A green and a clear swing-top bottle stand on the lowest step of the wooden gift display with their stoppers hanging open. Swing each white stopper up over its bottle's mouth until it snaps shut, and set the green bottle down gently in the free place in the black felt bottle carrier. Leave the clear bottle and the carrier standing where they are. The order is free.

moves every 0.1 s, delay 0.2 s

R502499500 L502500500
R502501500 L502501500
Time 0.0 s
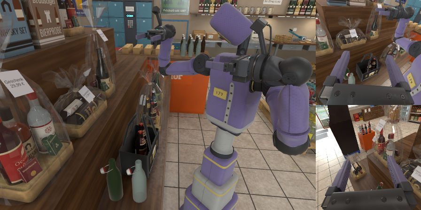C527 R485525449442507419418501558068e512573508 L539529381429507570570498572068e594577355

R502504500e499505499 L502504500e502503499
R502509500e499509499 L502509500e504507497
R502513500e498514499 L502513500e504512497
R502517500e498518498 L502517500e503516497
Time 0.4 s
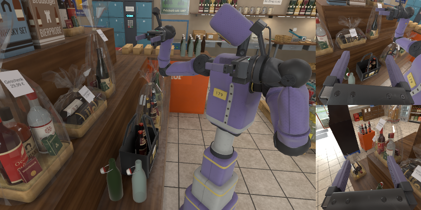C527 R485526449442507419418501558068e512574508 L539531382429507570570498572068e595578355

R502521500e498522498 L502521500e503520498
R502525500e499526497 L502525500e504523498
R502526500e499528496 L502527500e505525499
R502523500e499524497 L502523500e503522499
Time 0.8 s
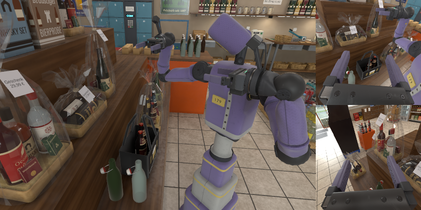C527 R485535449442507419418501558068e512582507 L539540381429507570570498572068e597585354

R501520500e499521498 L502520500e501519498
R501520500e498520498 L502520500e501519498
R502521500e498521499 L501521500e500520498
R502521500e498521499 L501521500e500521498
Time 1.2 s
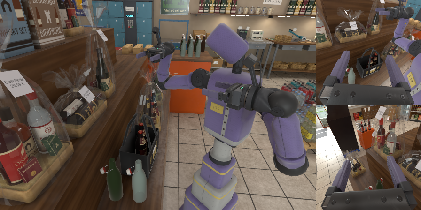C527 R485546449442507419418501558068e511593506 L539550381429507570570498572068e599595353

R502521501e498521499 L502521500e500521498
R502521501e498521499 L502521501e500522498
R502521500e498521499 L502522501e500522498
R502521500e498521499 L502522500e500522498
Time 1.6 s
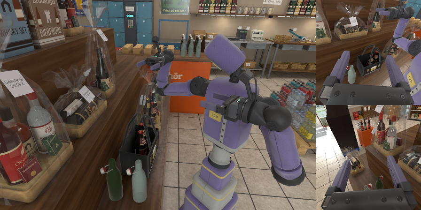C527 R485555449442507419418501558068e510603505 L539560381429507570570498572068e599604352

R502521500e498521498 L502521500e500521498
R501521500e498521498 L502521500e500521498
R501521500e498521498 L501521500e499521498
R502521500e498522498 L501521500e499521498
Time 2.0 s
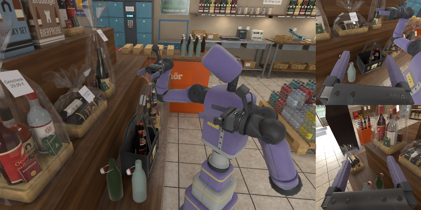C527 R485565449442507419418501558068e510613504 L539570381429507570570498572068e600614351

R502520501e498521498 L502520500e500521498
R502520501e498520498 L502520500e500520498
R502520500e498520499 L502520501e500520498
R501519500e498520499 L502520501e499520498
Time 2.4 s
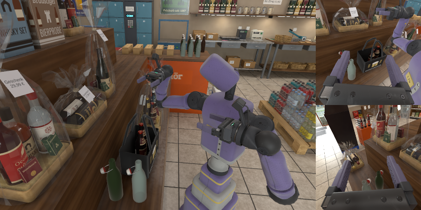C527 R485574449442507419418501558068e509623504 L539579381429507570570498572068e600623350

R501519501e497520498 L502519500e500520498
R502519501e497520498 L502518500e500519497
R502516500e497516500 L502516501e499517497
R502512500e497512501 L502512501e498514497
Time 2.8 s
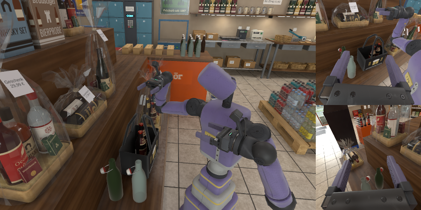C527 R485583449442507419418501558068e508632503 L539588381429507570570498572068e601632349

R502507501e498508500 L502508501e499509498
Le500504499
hold
R502500500
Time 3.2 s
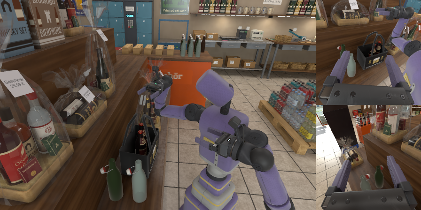C527 R485588449442507419418501558068e507637503 L539593381429507570570498572068e601637347

hold
hold
L487513505497502497500
L472527509493504494500
L466532511491505493500
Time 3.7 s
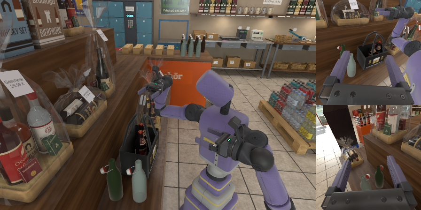C527 R485588449442507419418501558068e507638503 L538594382429508570570498571068e601637347

L467532511491504493500
L468532511491504493500
L468531511491504493500
L468531510491504493500
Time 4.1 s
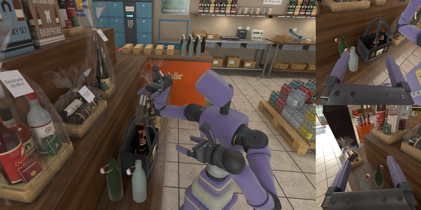C527 R485588449442507419418501558068e507638503 L523608386436524573575499566068e591638349

L468532510491504493500
L468532510491504494500
L468531510491504494500
L468531510490504494500
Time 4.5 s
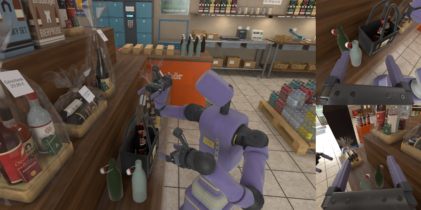C527 R485588449442507419419501558068e507638503 L508622391445540573579499561068e580638353

L468531510490504494500
L469531510490504494500
L471529509491504495500
L483518505494502497500
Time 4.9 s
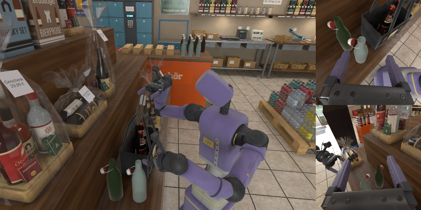C527 R485588449442507419419501558068e507638503 L493635396454555570584499555068e567635360

hold
L502500500
hold
hold
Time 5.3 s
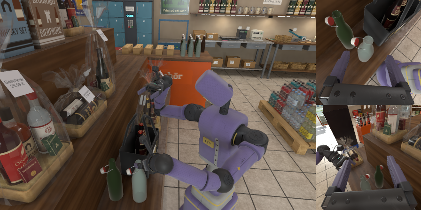C527 R485588449442507419418501558068e507637503 L487642397459562567585500552068e559632366

hold
hold
L503498501
hold
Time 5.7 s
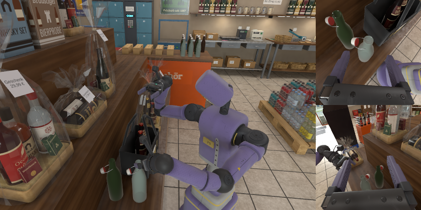C527 R485588449442507419418501558068e507637503 L486642398458562567585500553068e559632366

hold
hold
L499516504
L497533508
L496538510
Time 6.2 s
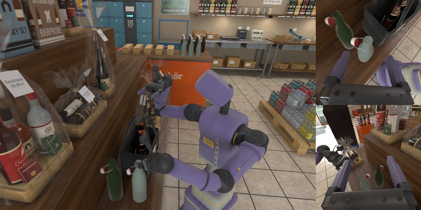C527 R485588449442507419418501558068e507637503 L487642398458562567585500553068e559632366

L496538510
L496537510
L496536511
L494530513
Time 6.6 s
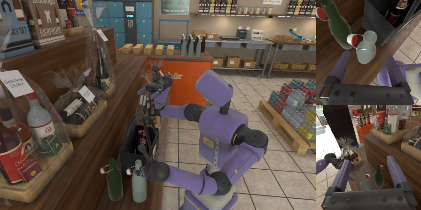C527 R485588449442507419418501558068e507637503 L484657402459561567585500553068e559640370

L493524515
L492519516
L492515516
L495510513
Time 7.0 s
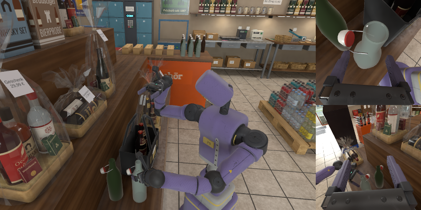C527 R485588449442507419418501558068e507637503 L480671407459561567585500552068e557644376

L498504508
L501492502
L502481498
L503477496
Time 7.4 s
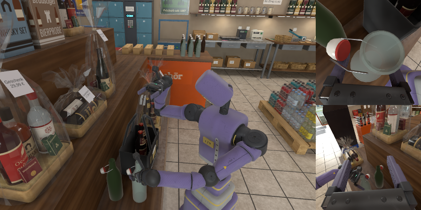C527 R485588449442507419418501558068e507637503 L477677413459561567585500553068e553644382

L505477497
L507477499
L509479500
L510481501
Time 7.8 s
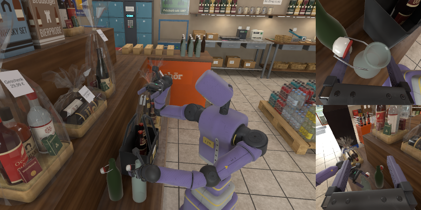C527 R485588449442507419418501558068e507637503 L477668412458562567585500553068e554641379

L511484502
L510489502
L507493501
L499496500
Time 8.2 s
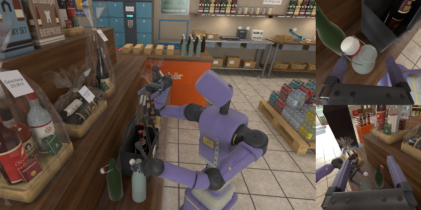C527 R485588449442507419418501558068e507637503 L480660412458562567585500553068e556641375

L490498498
L488499500
L491499503
L496499503
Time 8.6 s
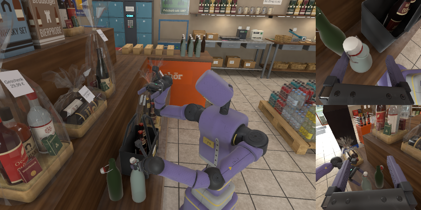C527 R485588449442507419418501558068e507637503 L479659412459562567585500553068e555639376

hold
hold
L503499500500499500460
L503499500500500500460
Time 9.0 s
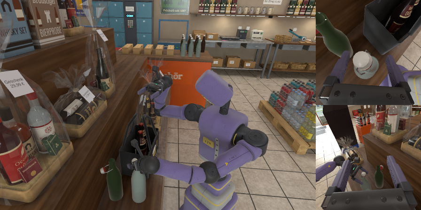C527 R485588449442507419418501558068e507637503 L476659413459562567585500553068e552636379

L503499500500500500460
L503499500500500500473
L503499500
L502499500500500501492
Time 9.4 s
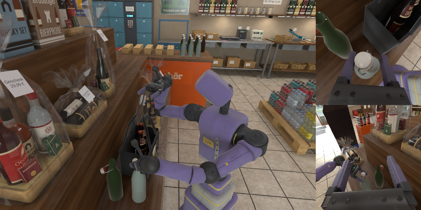C527 R485588449442507419418501558068e507637503 L476659413458562567585500553038e552636379

hold
hold
hold
hold
hold
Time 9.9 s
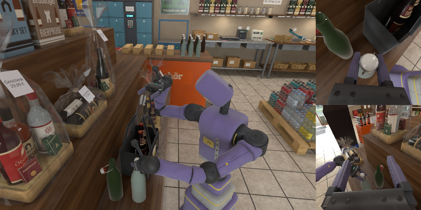C527 R485588449442507419418501558068e507637503 L476659412458561567585500553029e552636379

L503499500
L504499500
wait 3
L503499500500500500521
hold
hold
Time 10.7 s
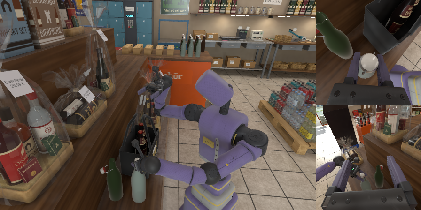C527 R485588449442507419418501558068e507637503 L476659412458561567585500553029e552637379

hold
hold
hold
L506493495
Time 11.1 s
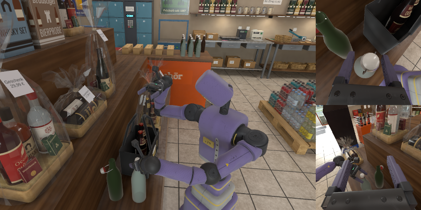C527 R485588449442507419418501558068e507637503 L476659412458561567585500553050e553637378

L512483486
L517477478
L520476475500499500500
L523478474500498500518
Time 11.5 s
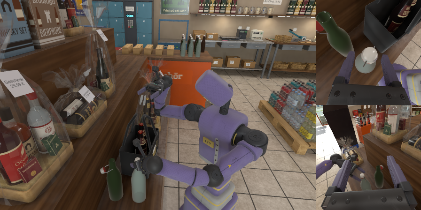C527 R485588449442507419418501558068e507637503 L479654408458561567585500553050e554636375

L528482472500496500500e520503478
L533485469500495500500
L536488468500494499500
L537489468501494499500
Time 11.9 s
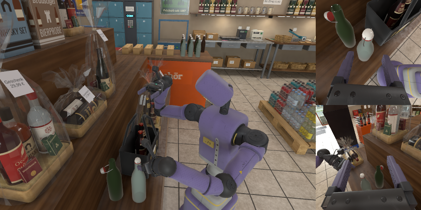C527 R485588449442507419418501558068e507637503 L489645396455561564582501557060e562636365

L537489469501494500500
L537489468500494500500
L537490468500494499500
L537489468500493499500
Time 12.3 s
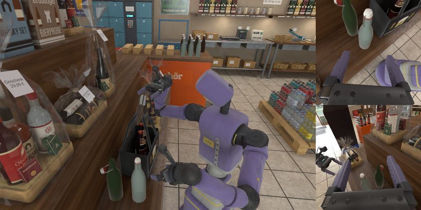C527 R485588449442507419418501558068e507638503 L505641382448561560576501565068e577638354

L537489468500493500500
L537489468500494500500
L536489468501494500500
L528492475501495500500
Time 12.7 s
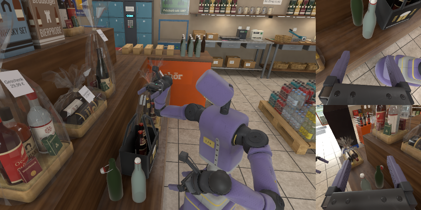C527 R485588449442507419418501558068e507638503 L520636367442561554569501573068e593637348

L514497489500498499500
L504499498
hold
hold
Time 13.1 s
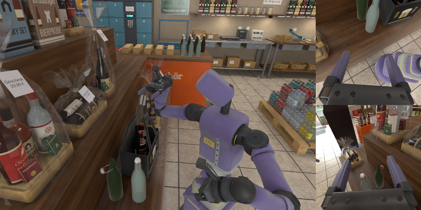C527 R485588449442507419418501558068e507638503 L529633359440561551565500576068e604635347

hold
hold
L501500500
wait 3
R502497501 L502497501
R502491501e500493500 L502491501e498494501
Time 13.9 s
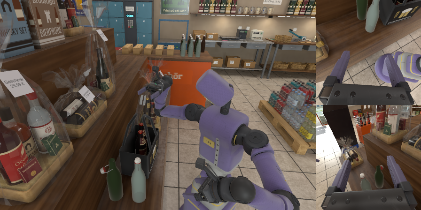C527 R485588449442507419418501558068e507638503 L529633359440562551565500576068e603635347

R503483501e501485499 L502483501500500501500e498485502
R503477501e501479500 L502477501e498478502
R502473501e502474503 L502473501e496475501
R501473500e502474504 L501473500e495475501
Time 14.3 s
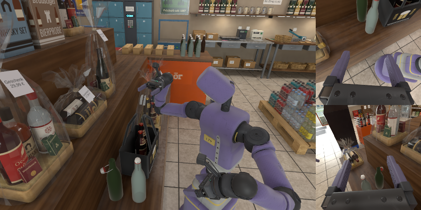C527 R485583449442507419418501558068e507634503 L529628359440561551565500576068e603631347

R501476500e502477502 L501477500e497477502
R501479500e501481500 L501480500e498478502
R501480501e501482499 L501480500e498479502
R501480500e501482500 L501480500e498479502
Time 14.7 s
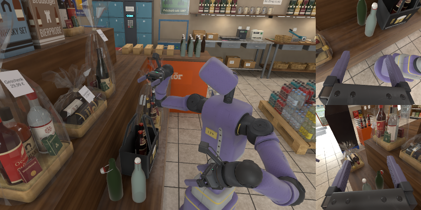C527 R485572449442507419418501558068e507622504 L529617359440561551565500576068e603620348

R501484500e502485498 L501484500e499481502
R502492500e501493497 L501492500e500488502
hold
R501499500
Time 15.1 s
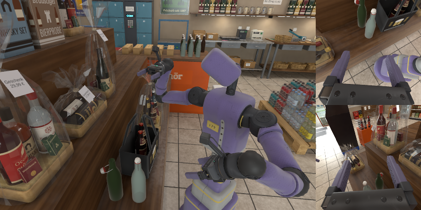C527 R485565449442507419418501558068e508614504 L529610359440561551565500576068e603611349

hold
hold
R501502499501500500500 L502499501
R493519492505500497500
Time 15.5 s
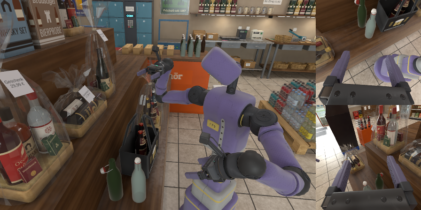C527 R485565449442507419418501558068e508614503 L529610359440561551565500576068e603610349

R485538485510501493500
R482547481513501491500
R482548481513501491500
R483548482513501491500
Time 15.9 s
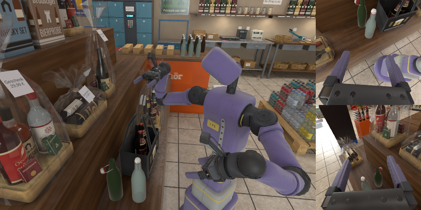C527 R480576444443520420419500558068e509618502 L529610359440561551565500576068e604610349

R483548482513501491500
R483547482513501491500
R483547483513501491500
R482547483513502490500
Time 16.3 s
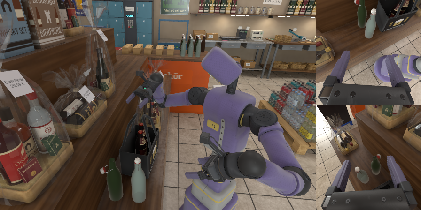C527 R471597436446542427420500559068e510621502 L529610359440561551565500576068e604610349

R482547483513502490500
R483547483513501491500
R483547483512501491500e489511470
R483546483512501491500e490513465
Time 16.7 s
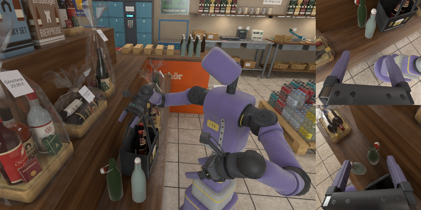C527 R463618427453563438421500561068e508619500 L529610359440561551565500576068e604610349

R485543484512501492500
R492526491508501495500
R499507498
hold
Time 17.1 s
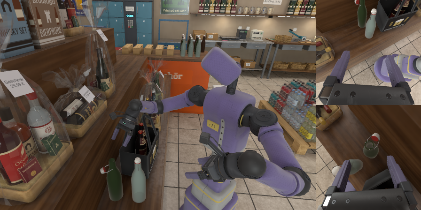C527 R455638420462578451421500562068e504624487 L529610359440561551565500576068e604610349

hold
hold
hold
hold
hold
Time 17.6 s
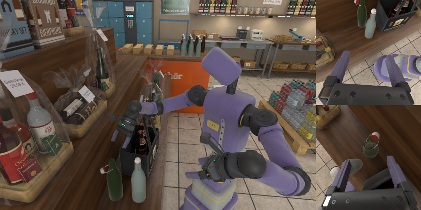C527 R455638420462579452422500562068e503624485 L529610359440561551565500576068e604610349

hold
R495516493500501500500
R488534484500503500500
R486541481500504500500
R487538482500503501500
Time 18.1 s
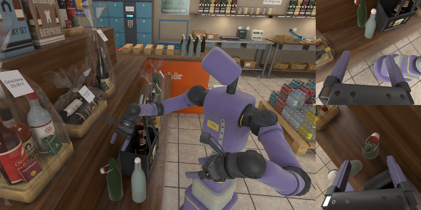C527 R453644418461579452422500563068e503625484 L529610359440561551565500576068e604610349

R489531485
R500500501500500500500
hold
hold
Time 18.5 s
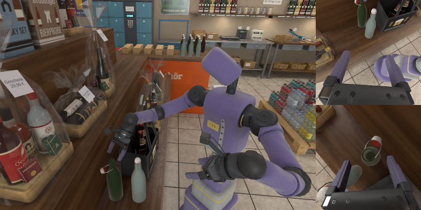C527 R450651414460579453424500565068e504628479 L529610359440561551565500576068e604610349

hold
hold
R501486501500501500500
R501474501499502501500
R501480501
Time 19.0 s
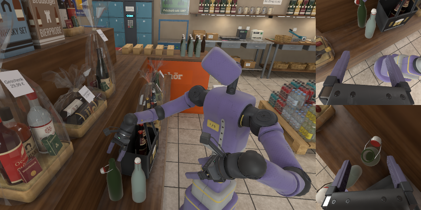C527 R450652414460579453424500565068e504628478 L529610359440561551565500576068e604610349

R502493501500500500500
hold
hold
R501499501
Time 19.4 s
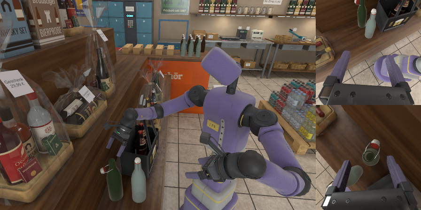C527 R450645414459579454425500566068e503626478 L529610359440561551565500576068e604610349

hold
hold
R502499501
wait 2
R501499501
Re496491503
Re492482508
Re492478509
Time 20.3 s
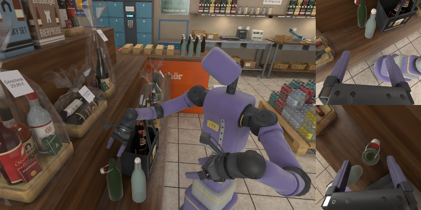C527 R450645414459579454425500566068e503626478 L529610359440561551565500576068e604610349

Re493478507
Re494479505
Re494480503
Re495481501
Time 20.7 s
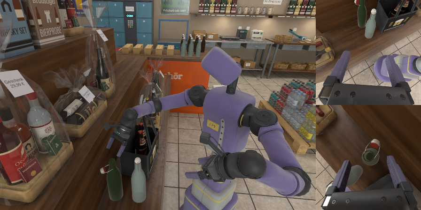C527 R450645414459579454425500566068e500617483 L529610359440561551565500576068e604610349

Re496482500
Re496482498
Re497483498
Re497484496
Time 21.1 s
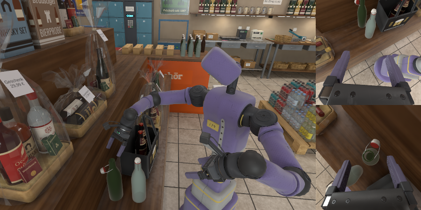C527 R450645414459579454425500566068e498608485 L529610359440561551565500576068e604610349

Re497483495
Re498482495
Re498484494
hold
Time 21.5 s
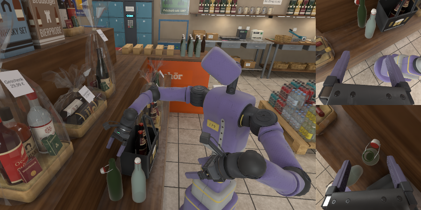C527 R450645414459579454425500566068e497600485 L529610359440561551565500576068e604610349

Re499494495
hold
hold
hold
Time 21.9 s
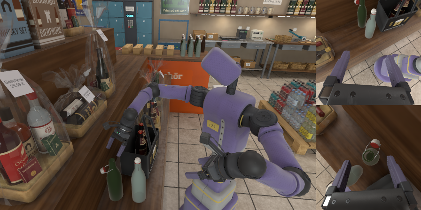C527 R450645414459579454425500566068e497595485 L529610359440561551565500576068e604610349

R499521496
R496541492
R494539489
R493527489
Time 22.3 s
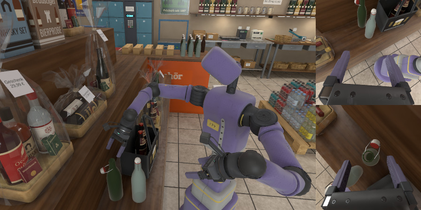C527 R449648413459579454425500566068e496596483 L529610359440561551565500576068e604610349

R496514493
hold
hold
R502499501500500500460
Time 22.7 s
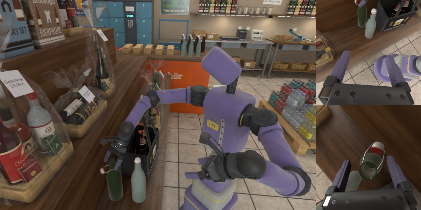C527 R446661409459579454425500566068e495602475 L529610359440561551565500576068e604610349

R502499501500500500460
R502499500500500500460
R502499500500500500464
R502499501
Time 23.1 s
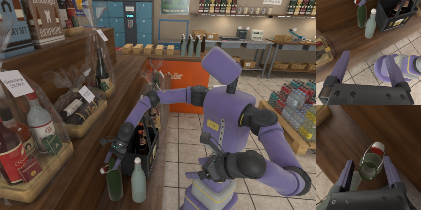C527 R446661409460579454425500566048e495603474 L529610359440561551565500576068e604610349

hold
hold
hold
hold
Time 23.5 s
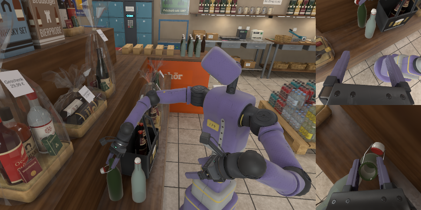C527 R446661409460579454425500566030e495603474 L529610359440561551565500576068e604610349

hold
R503499501
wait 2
R503490491500503500500
R504482480500507500500
R508482467500512500500
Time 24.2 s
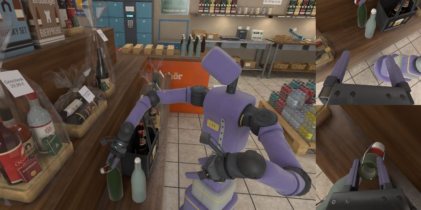C527 R446661409459579454425500566030e495603475 L529610359440561551565500576068e604610349

R514487457499515501500
R521492454499517501500
R528495458499517500500
R535497462499516500500
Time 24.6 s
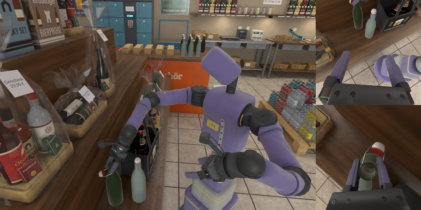C527 R449656395452579461437500577030e495601462 L529610359440561551565500576068e604610349

R539499467499516500500e519502454
R543501471499515500500e522502457
R543502475499513500500
R540506481500511499500
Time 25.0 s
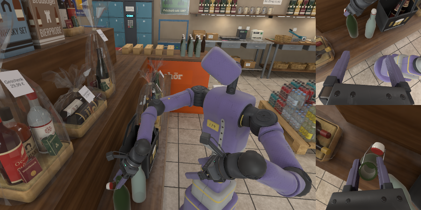C527 R462656378444579475459500591030e501601443 L529610359440561551565500576068e604610349

R534509487500509499500
R520510494
R506509500500501500538
R501505503
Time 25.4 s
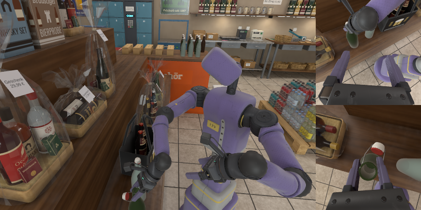C527 R479659368440579485475500597030e511604429 L529610359440561551565500576068e604610349

R501500503500500500500
hold
hold
hold
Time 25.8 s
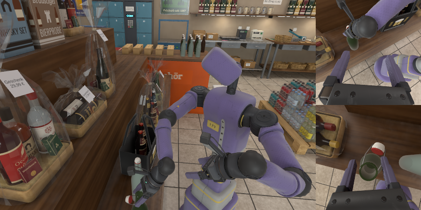C527 R480661367440579486476500597053e512606428 L529610359440561551565500576068e604610349

R501498503500499500500
R502494506499493501500
R504489509498486502500
R505486510498484503500
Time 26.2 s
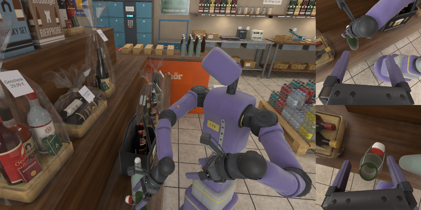C527 R480661367440579485476500597068e512605428 L529610359440561551565500576068e604610349

R506486510498483503500
R506486510498483502500
R506486510498483502500
R506486510498483502500
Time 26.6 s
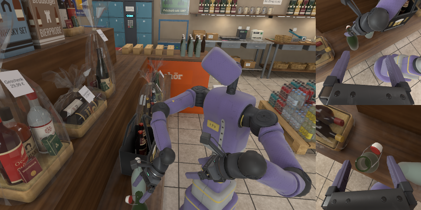C527 R482656370442576469455501589068e504600438 L529610359440561551565500576068e604610349

R506487510498483502500
R506487510498483502500e492489522
R506486511498483503500
R507486511498483503500
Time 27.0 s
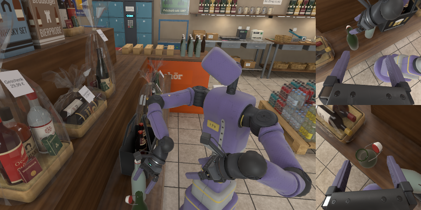C527 R485650374450573453433502575068e499596448 L529610359439561551565500576068e604610349

R507487510497483502500
R507487510497483502500
R506487509498484502500
R504492506499491502500
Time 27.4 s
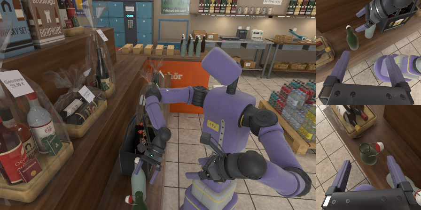C527 R488644378461569439417501555068e496592459 L529610359440561551565500576068e604610349

hold
R501499501500499500500
hold
hold
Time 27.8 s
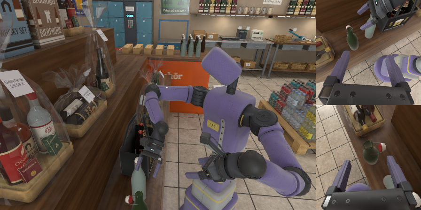C527 R489641380468566432409500542068e495591465 L529610359440561551565500576068e604610349

hold
hold
R500500502
R499501502
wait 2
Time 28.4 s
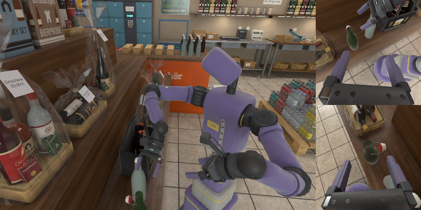C527 R489641380469567432409500541068e495590465 L529610359440561551565500576068e604610349

R501499501
hold
R500509499
R499526496e500515488
R498538493e501522484
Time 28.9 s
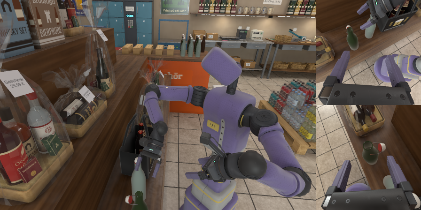C527 R489642380469567432409500542068e495590465 L529610359440561551565500576068e604610349

R498540492
R498539492
R498539492
R497535490
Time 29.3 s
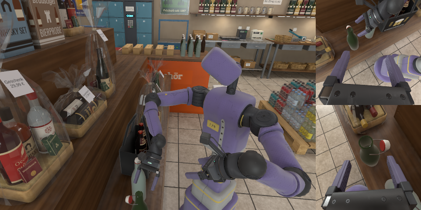C527 R487658376469567432409500541068e496599460 L529610359440561551565500576068e604610349

R495527487
R493521484e512512474
R493518483
R494514486
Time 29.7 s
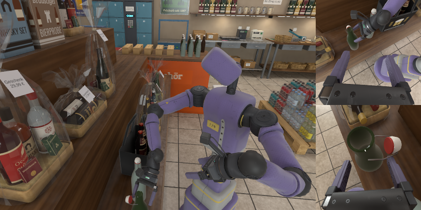C527 R485672370469567432409500541068e499611453 L529610359440561551565500576068e604610349

R496509492500501500500
R498498497
R500486502
R501478505
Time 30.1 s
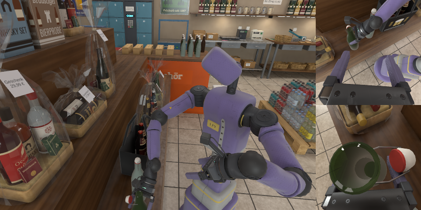C527 R482678365469567433409500542068e504615444 L529610359440561551565500576068e604610349

R502476506
R504477505
R506478503
R507480502
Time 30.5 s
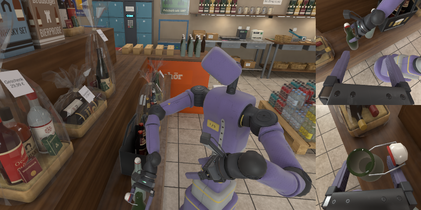C527 R482669366469567433409500542068e501609446 L529610359440561551565500576068e604610349

R509483501e499487497
R510487500
R508491500
R502494501
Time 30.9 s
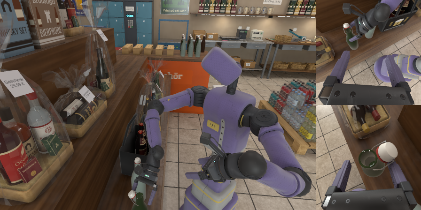C527 R485661366469567432409500542068e499603448 L529610359440561551565500576068e604610349

R492497503
R487499503
R488498500
R493497498
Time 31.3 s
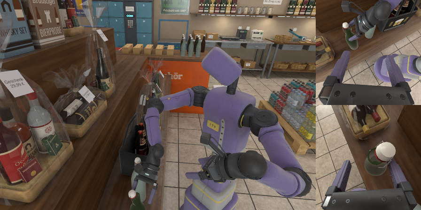C527 R484659366469567433409500542068e499601448 L529610359439561551565500576068e604610349

R498497500
R500498502
hold
R501499502500500500460
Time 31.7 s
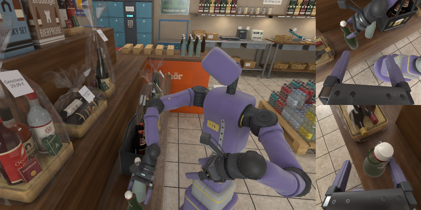C527 R481659365469567433409500542068e499600447 L529610359440561551565500576068e604610349

R501499502500500500460
R501500502500500500460
R501500502500500500463
hold
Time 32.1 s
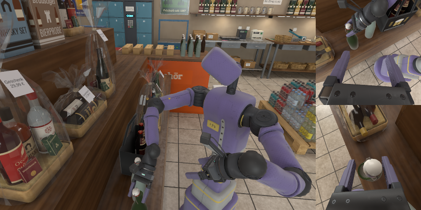C527 R481659365469567433409500542042e499600447 L529610359440561551565500576068e604610349

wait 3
R502498502 L501498502
R502493502e501505503 L501493502e497494501
R501486502e501506506 L501486502e497487501
R501480503499500500500e502501506 L501481503e496482501
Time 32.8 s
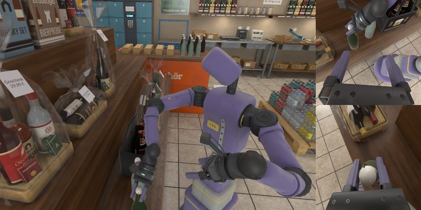C527 R481659365469567433409500542029e499600447 L529610359440561551565500576068e604610349

R502475503e502496505 L501477503e495479501
R502474503e503492503 L501476502e495479501
R501478502e504491501 L501479502e495480502
R501478501e505490499 L500479502e496479502
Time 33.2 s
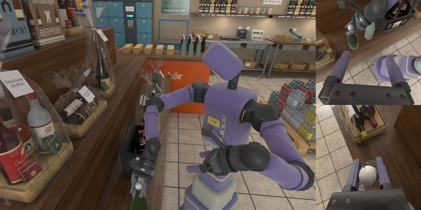C527 R481651365469567433409500542029e499600450 L529602359439561551565500576068e604603349

R501478502e504488499 L500479502e496478502
R501478503e504487499 L501478502e496479502
R501478502e504486499 L501478502e496479502
R502479502e504486498 L501480502e496480502
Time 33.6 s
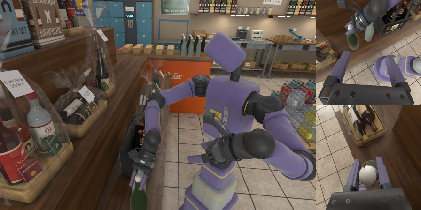C527 R481641365469567432409500542029e501595452 L529592359440561551565500576068e604593349

R502480502e504487498 L501481501e496480502
R501479502e504486498 L501480501e496480501
R501481502e504487497 L501482502e496481501
R502480502e504488498 L500481502e496481501
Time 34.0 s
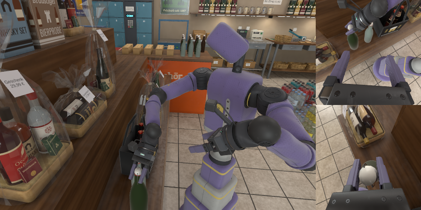C527 R481632365469567432409500542029e502589452 L529583359440561551565500576068e604584350

R502480502e504488498 L500482502e496481501
R501482502e505488497 L501483502e496482502
R501481502e506488497 L501482502e496481502
R502482503e506488497 L501483502e497481502
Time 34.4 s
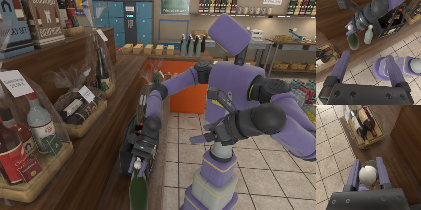C527 R481624365469567433409500542029e503584453 L529575359440561551565500576068e604576350

R502487503e506491497 L501488502e498485502
Re505498496 L501494502
R501497502
hold
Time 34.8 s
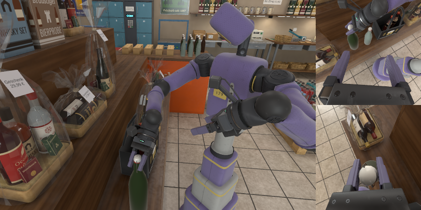C527 R481618365469567432409500542029e506579453 L529569359439561551565500576068e604568351

hold
hold
R492493510500508500500
R481490516500515500500 L501499502
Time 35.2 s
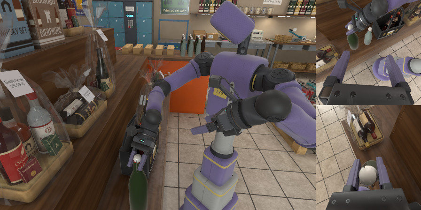C527 R481618365469567432409500542029e506580453 L529569359440561551565500576068e604568351

R478489519500518500500
R478490519499519500500
R479490519499519501500
R480490521500518500500
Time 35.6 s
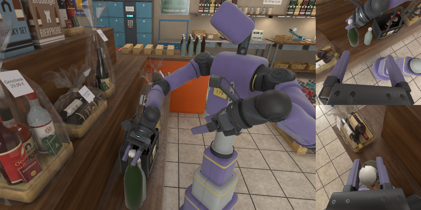C527 R474615370457567440418500558029e505579454 L529569359440561551565500576068e604568351

R481491522500518500500
R482491522499519500500
R484492523499519500500
R485493523500518500500e498494497
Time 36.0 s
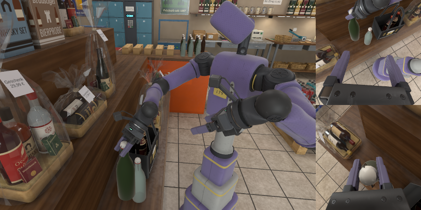C527 R465612378442567454437500578029e505579456 L529569359440561551565500576068e604568351

R486493524500518500500e497490497
R487493525500519500500e497489497
R488494525500519501500e497489496
R489494525500518501500e497490497
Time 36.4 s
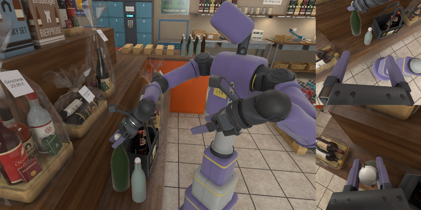C527 R458609387432567471461500592029e503576457 L529569359440561551565500576068e604568351

R491494526499518500500e497490497
R493495527499519500500e498491497
R495495527500518500500e498491495
R496495526500518500500e499491496
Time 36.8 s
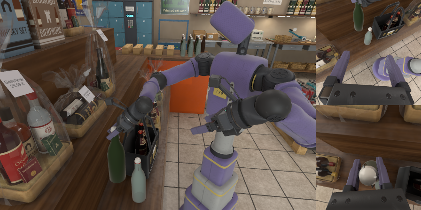C527 R452608398426567491489500599029e502572457 L529569359440561551565500576068e604568351

R498496527500518500500e499493497
R500497527500518500500e499495496
R502497527500519500500e500495497
R504497527500519500500e500494499
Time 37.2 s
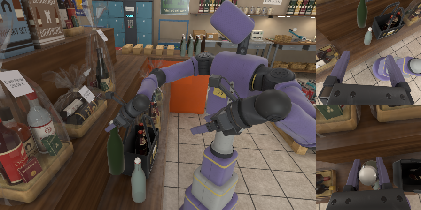C527 R450606409427567512516500599029e501568458 L529569359440561551565500576068e604568351

R505497528500518500500e499495500
R507497527500518500500e499494500
R510498527500518500500e499493501
R512498527500519500500e499493501
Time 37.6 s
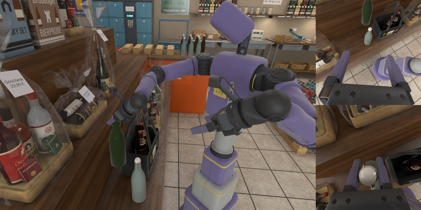C527 R451606421433567532543500590029e500566460 L529569359440561551565500576068e604568351

R514499527500519500500e499495502
R516499527500518500500e499495504
R518499527500518500500e498494503
R520499526500519500500e499493505
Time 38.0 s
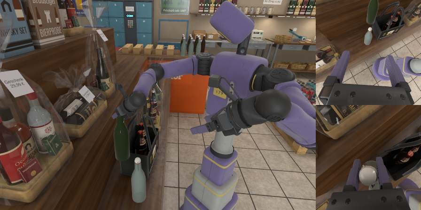C527 R455606432444567549566500575029e499563462 L529569359440561551565500576068e604568351

R522499526500519500500e499493506
R522499523500517500500e499492505
R515500515500511500500e499496500
Re500499497
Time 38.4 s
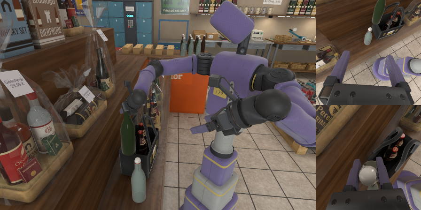C527 R463606443460567562584501554029e498560467 L529568359440561551565500576068e604568351

hold
R502498500
R503499504
R506501520500503500500e499495510
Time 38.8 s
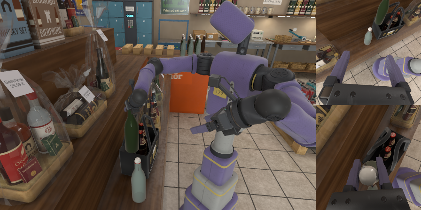C527 R466606447466567566589501545029e498559468 L529568359440561551565500576068e604568351

R509506534500505500500e499492519
R509521533500505499500e500500514
R506536522500504499500
R504545510
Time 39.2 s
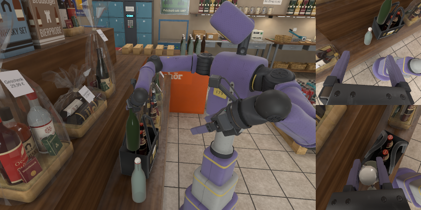C527 R468608455468567567591501542029e497557475 L529569359440561551565500576068e604568351

R503549502
R502551499
R503550499
R503546500
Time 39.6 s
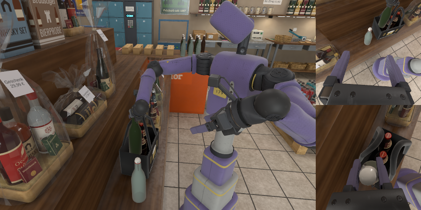C527 R469627461471567569592501538029e498565473 L529569359440561551565500576068e604568351

R503539500
R502531499
R502524499
R503516499
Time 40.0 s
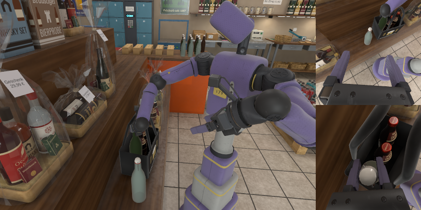C527 R469649461471567569592500538029e502578465 L529568359440561551565500576068e604568351

R503509499
R502503500
hold
hold
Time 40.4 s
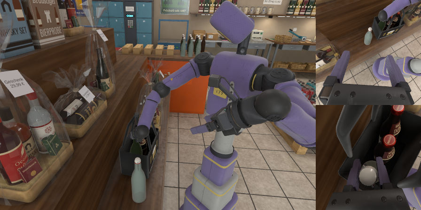C527 R469657460471567568592500539029e507585460 L529569359440561551565500576068e604568351

R502499501500500500521
hold
hold
hold
hold
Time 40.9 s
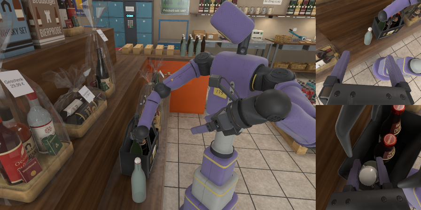C527 R469657460471567568592500539035e507585460 L529569359440561551565500576068e604568351

hold
R502497500
R505489492
R509480484
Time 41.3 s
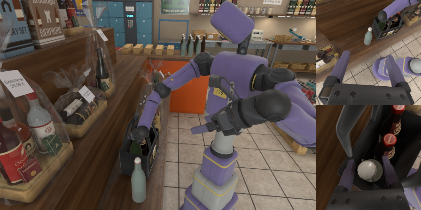C527 R469658460471567568592500539050e507585460 L529569359440561551565500576068e604568351

R511475480
R511474479500500500518
R511473477
R512471476
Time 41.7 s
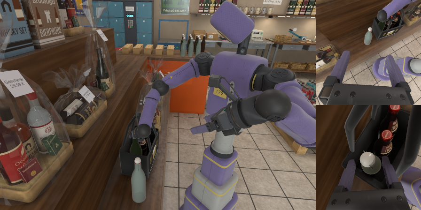C527 R472651454471567568592500539050e504581459 L529569359440561551565500576068e604568351

R513469475
R513470476
R508480485
hold
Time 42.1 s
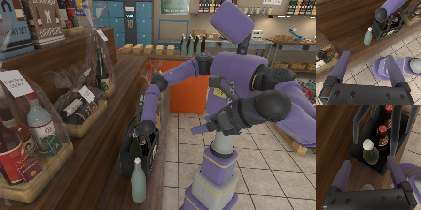C527 R476638443471567568592500539068e503575456 L529569359440561551565500576068e604568351

hold
hold
hold
hold
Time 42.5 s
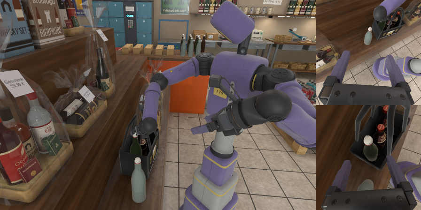C527 R478634439471567568592500539068e503572454 L529569359440561551565500576068e604568351

hold
hold
hold
hold
hold
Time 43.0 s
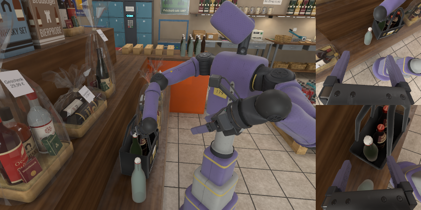C527 R478634439471567568592500539068e503572454 L529569359440561551565500576068e604568351

hold
hold
hold
hold
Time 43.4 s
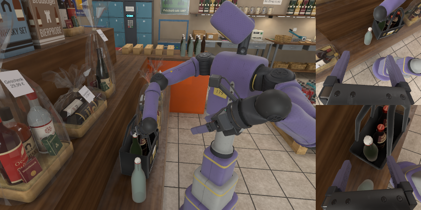C527 R478634439471567568592500539068e503572454 L529569359440561551565500576068e604568351

hold
hold
hold
hold
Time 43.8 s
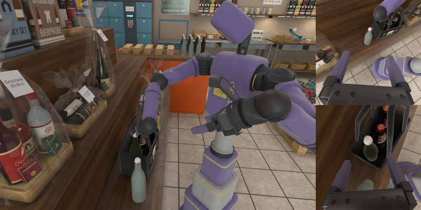C527 R478634439471567568592500539068e503572454 L529569359440561551565500576068e604568351

done
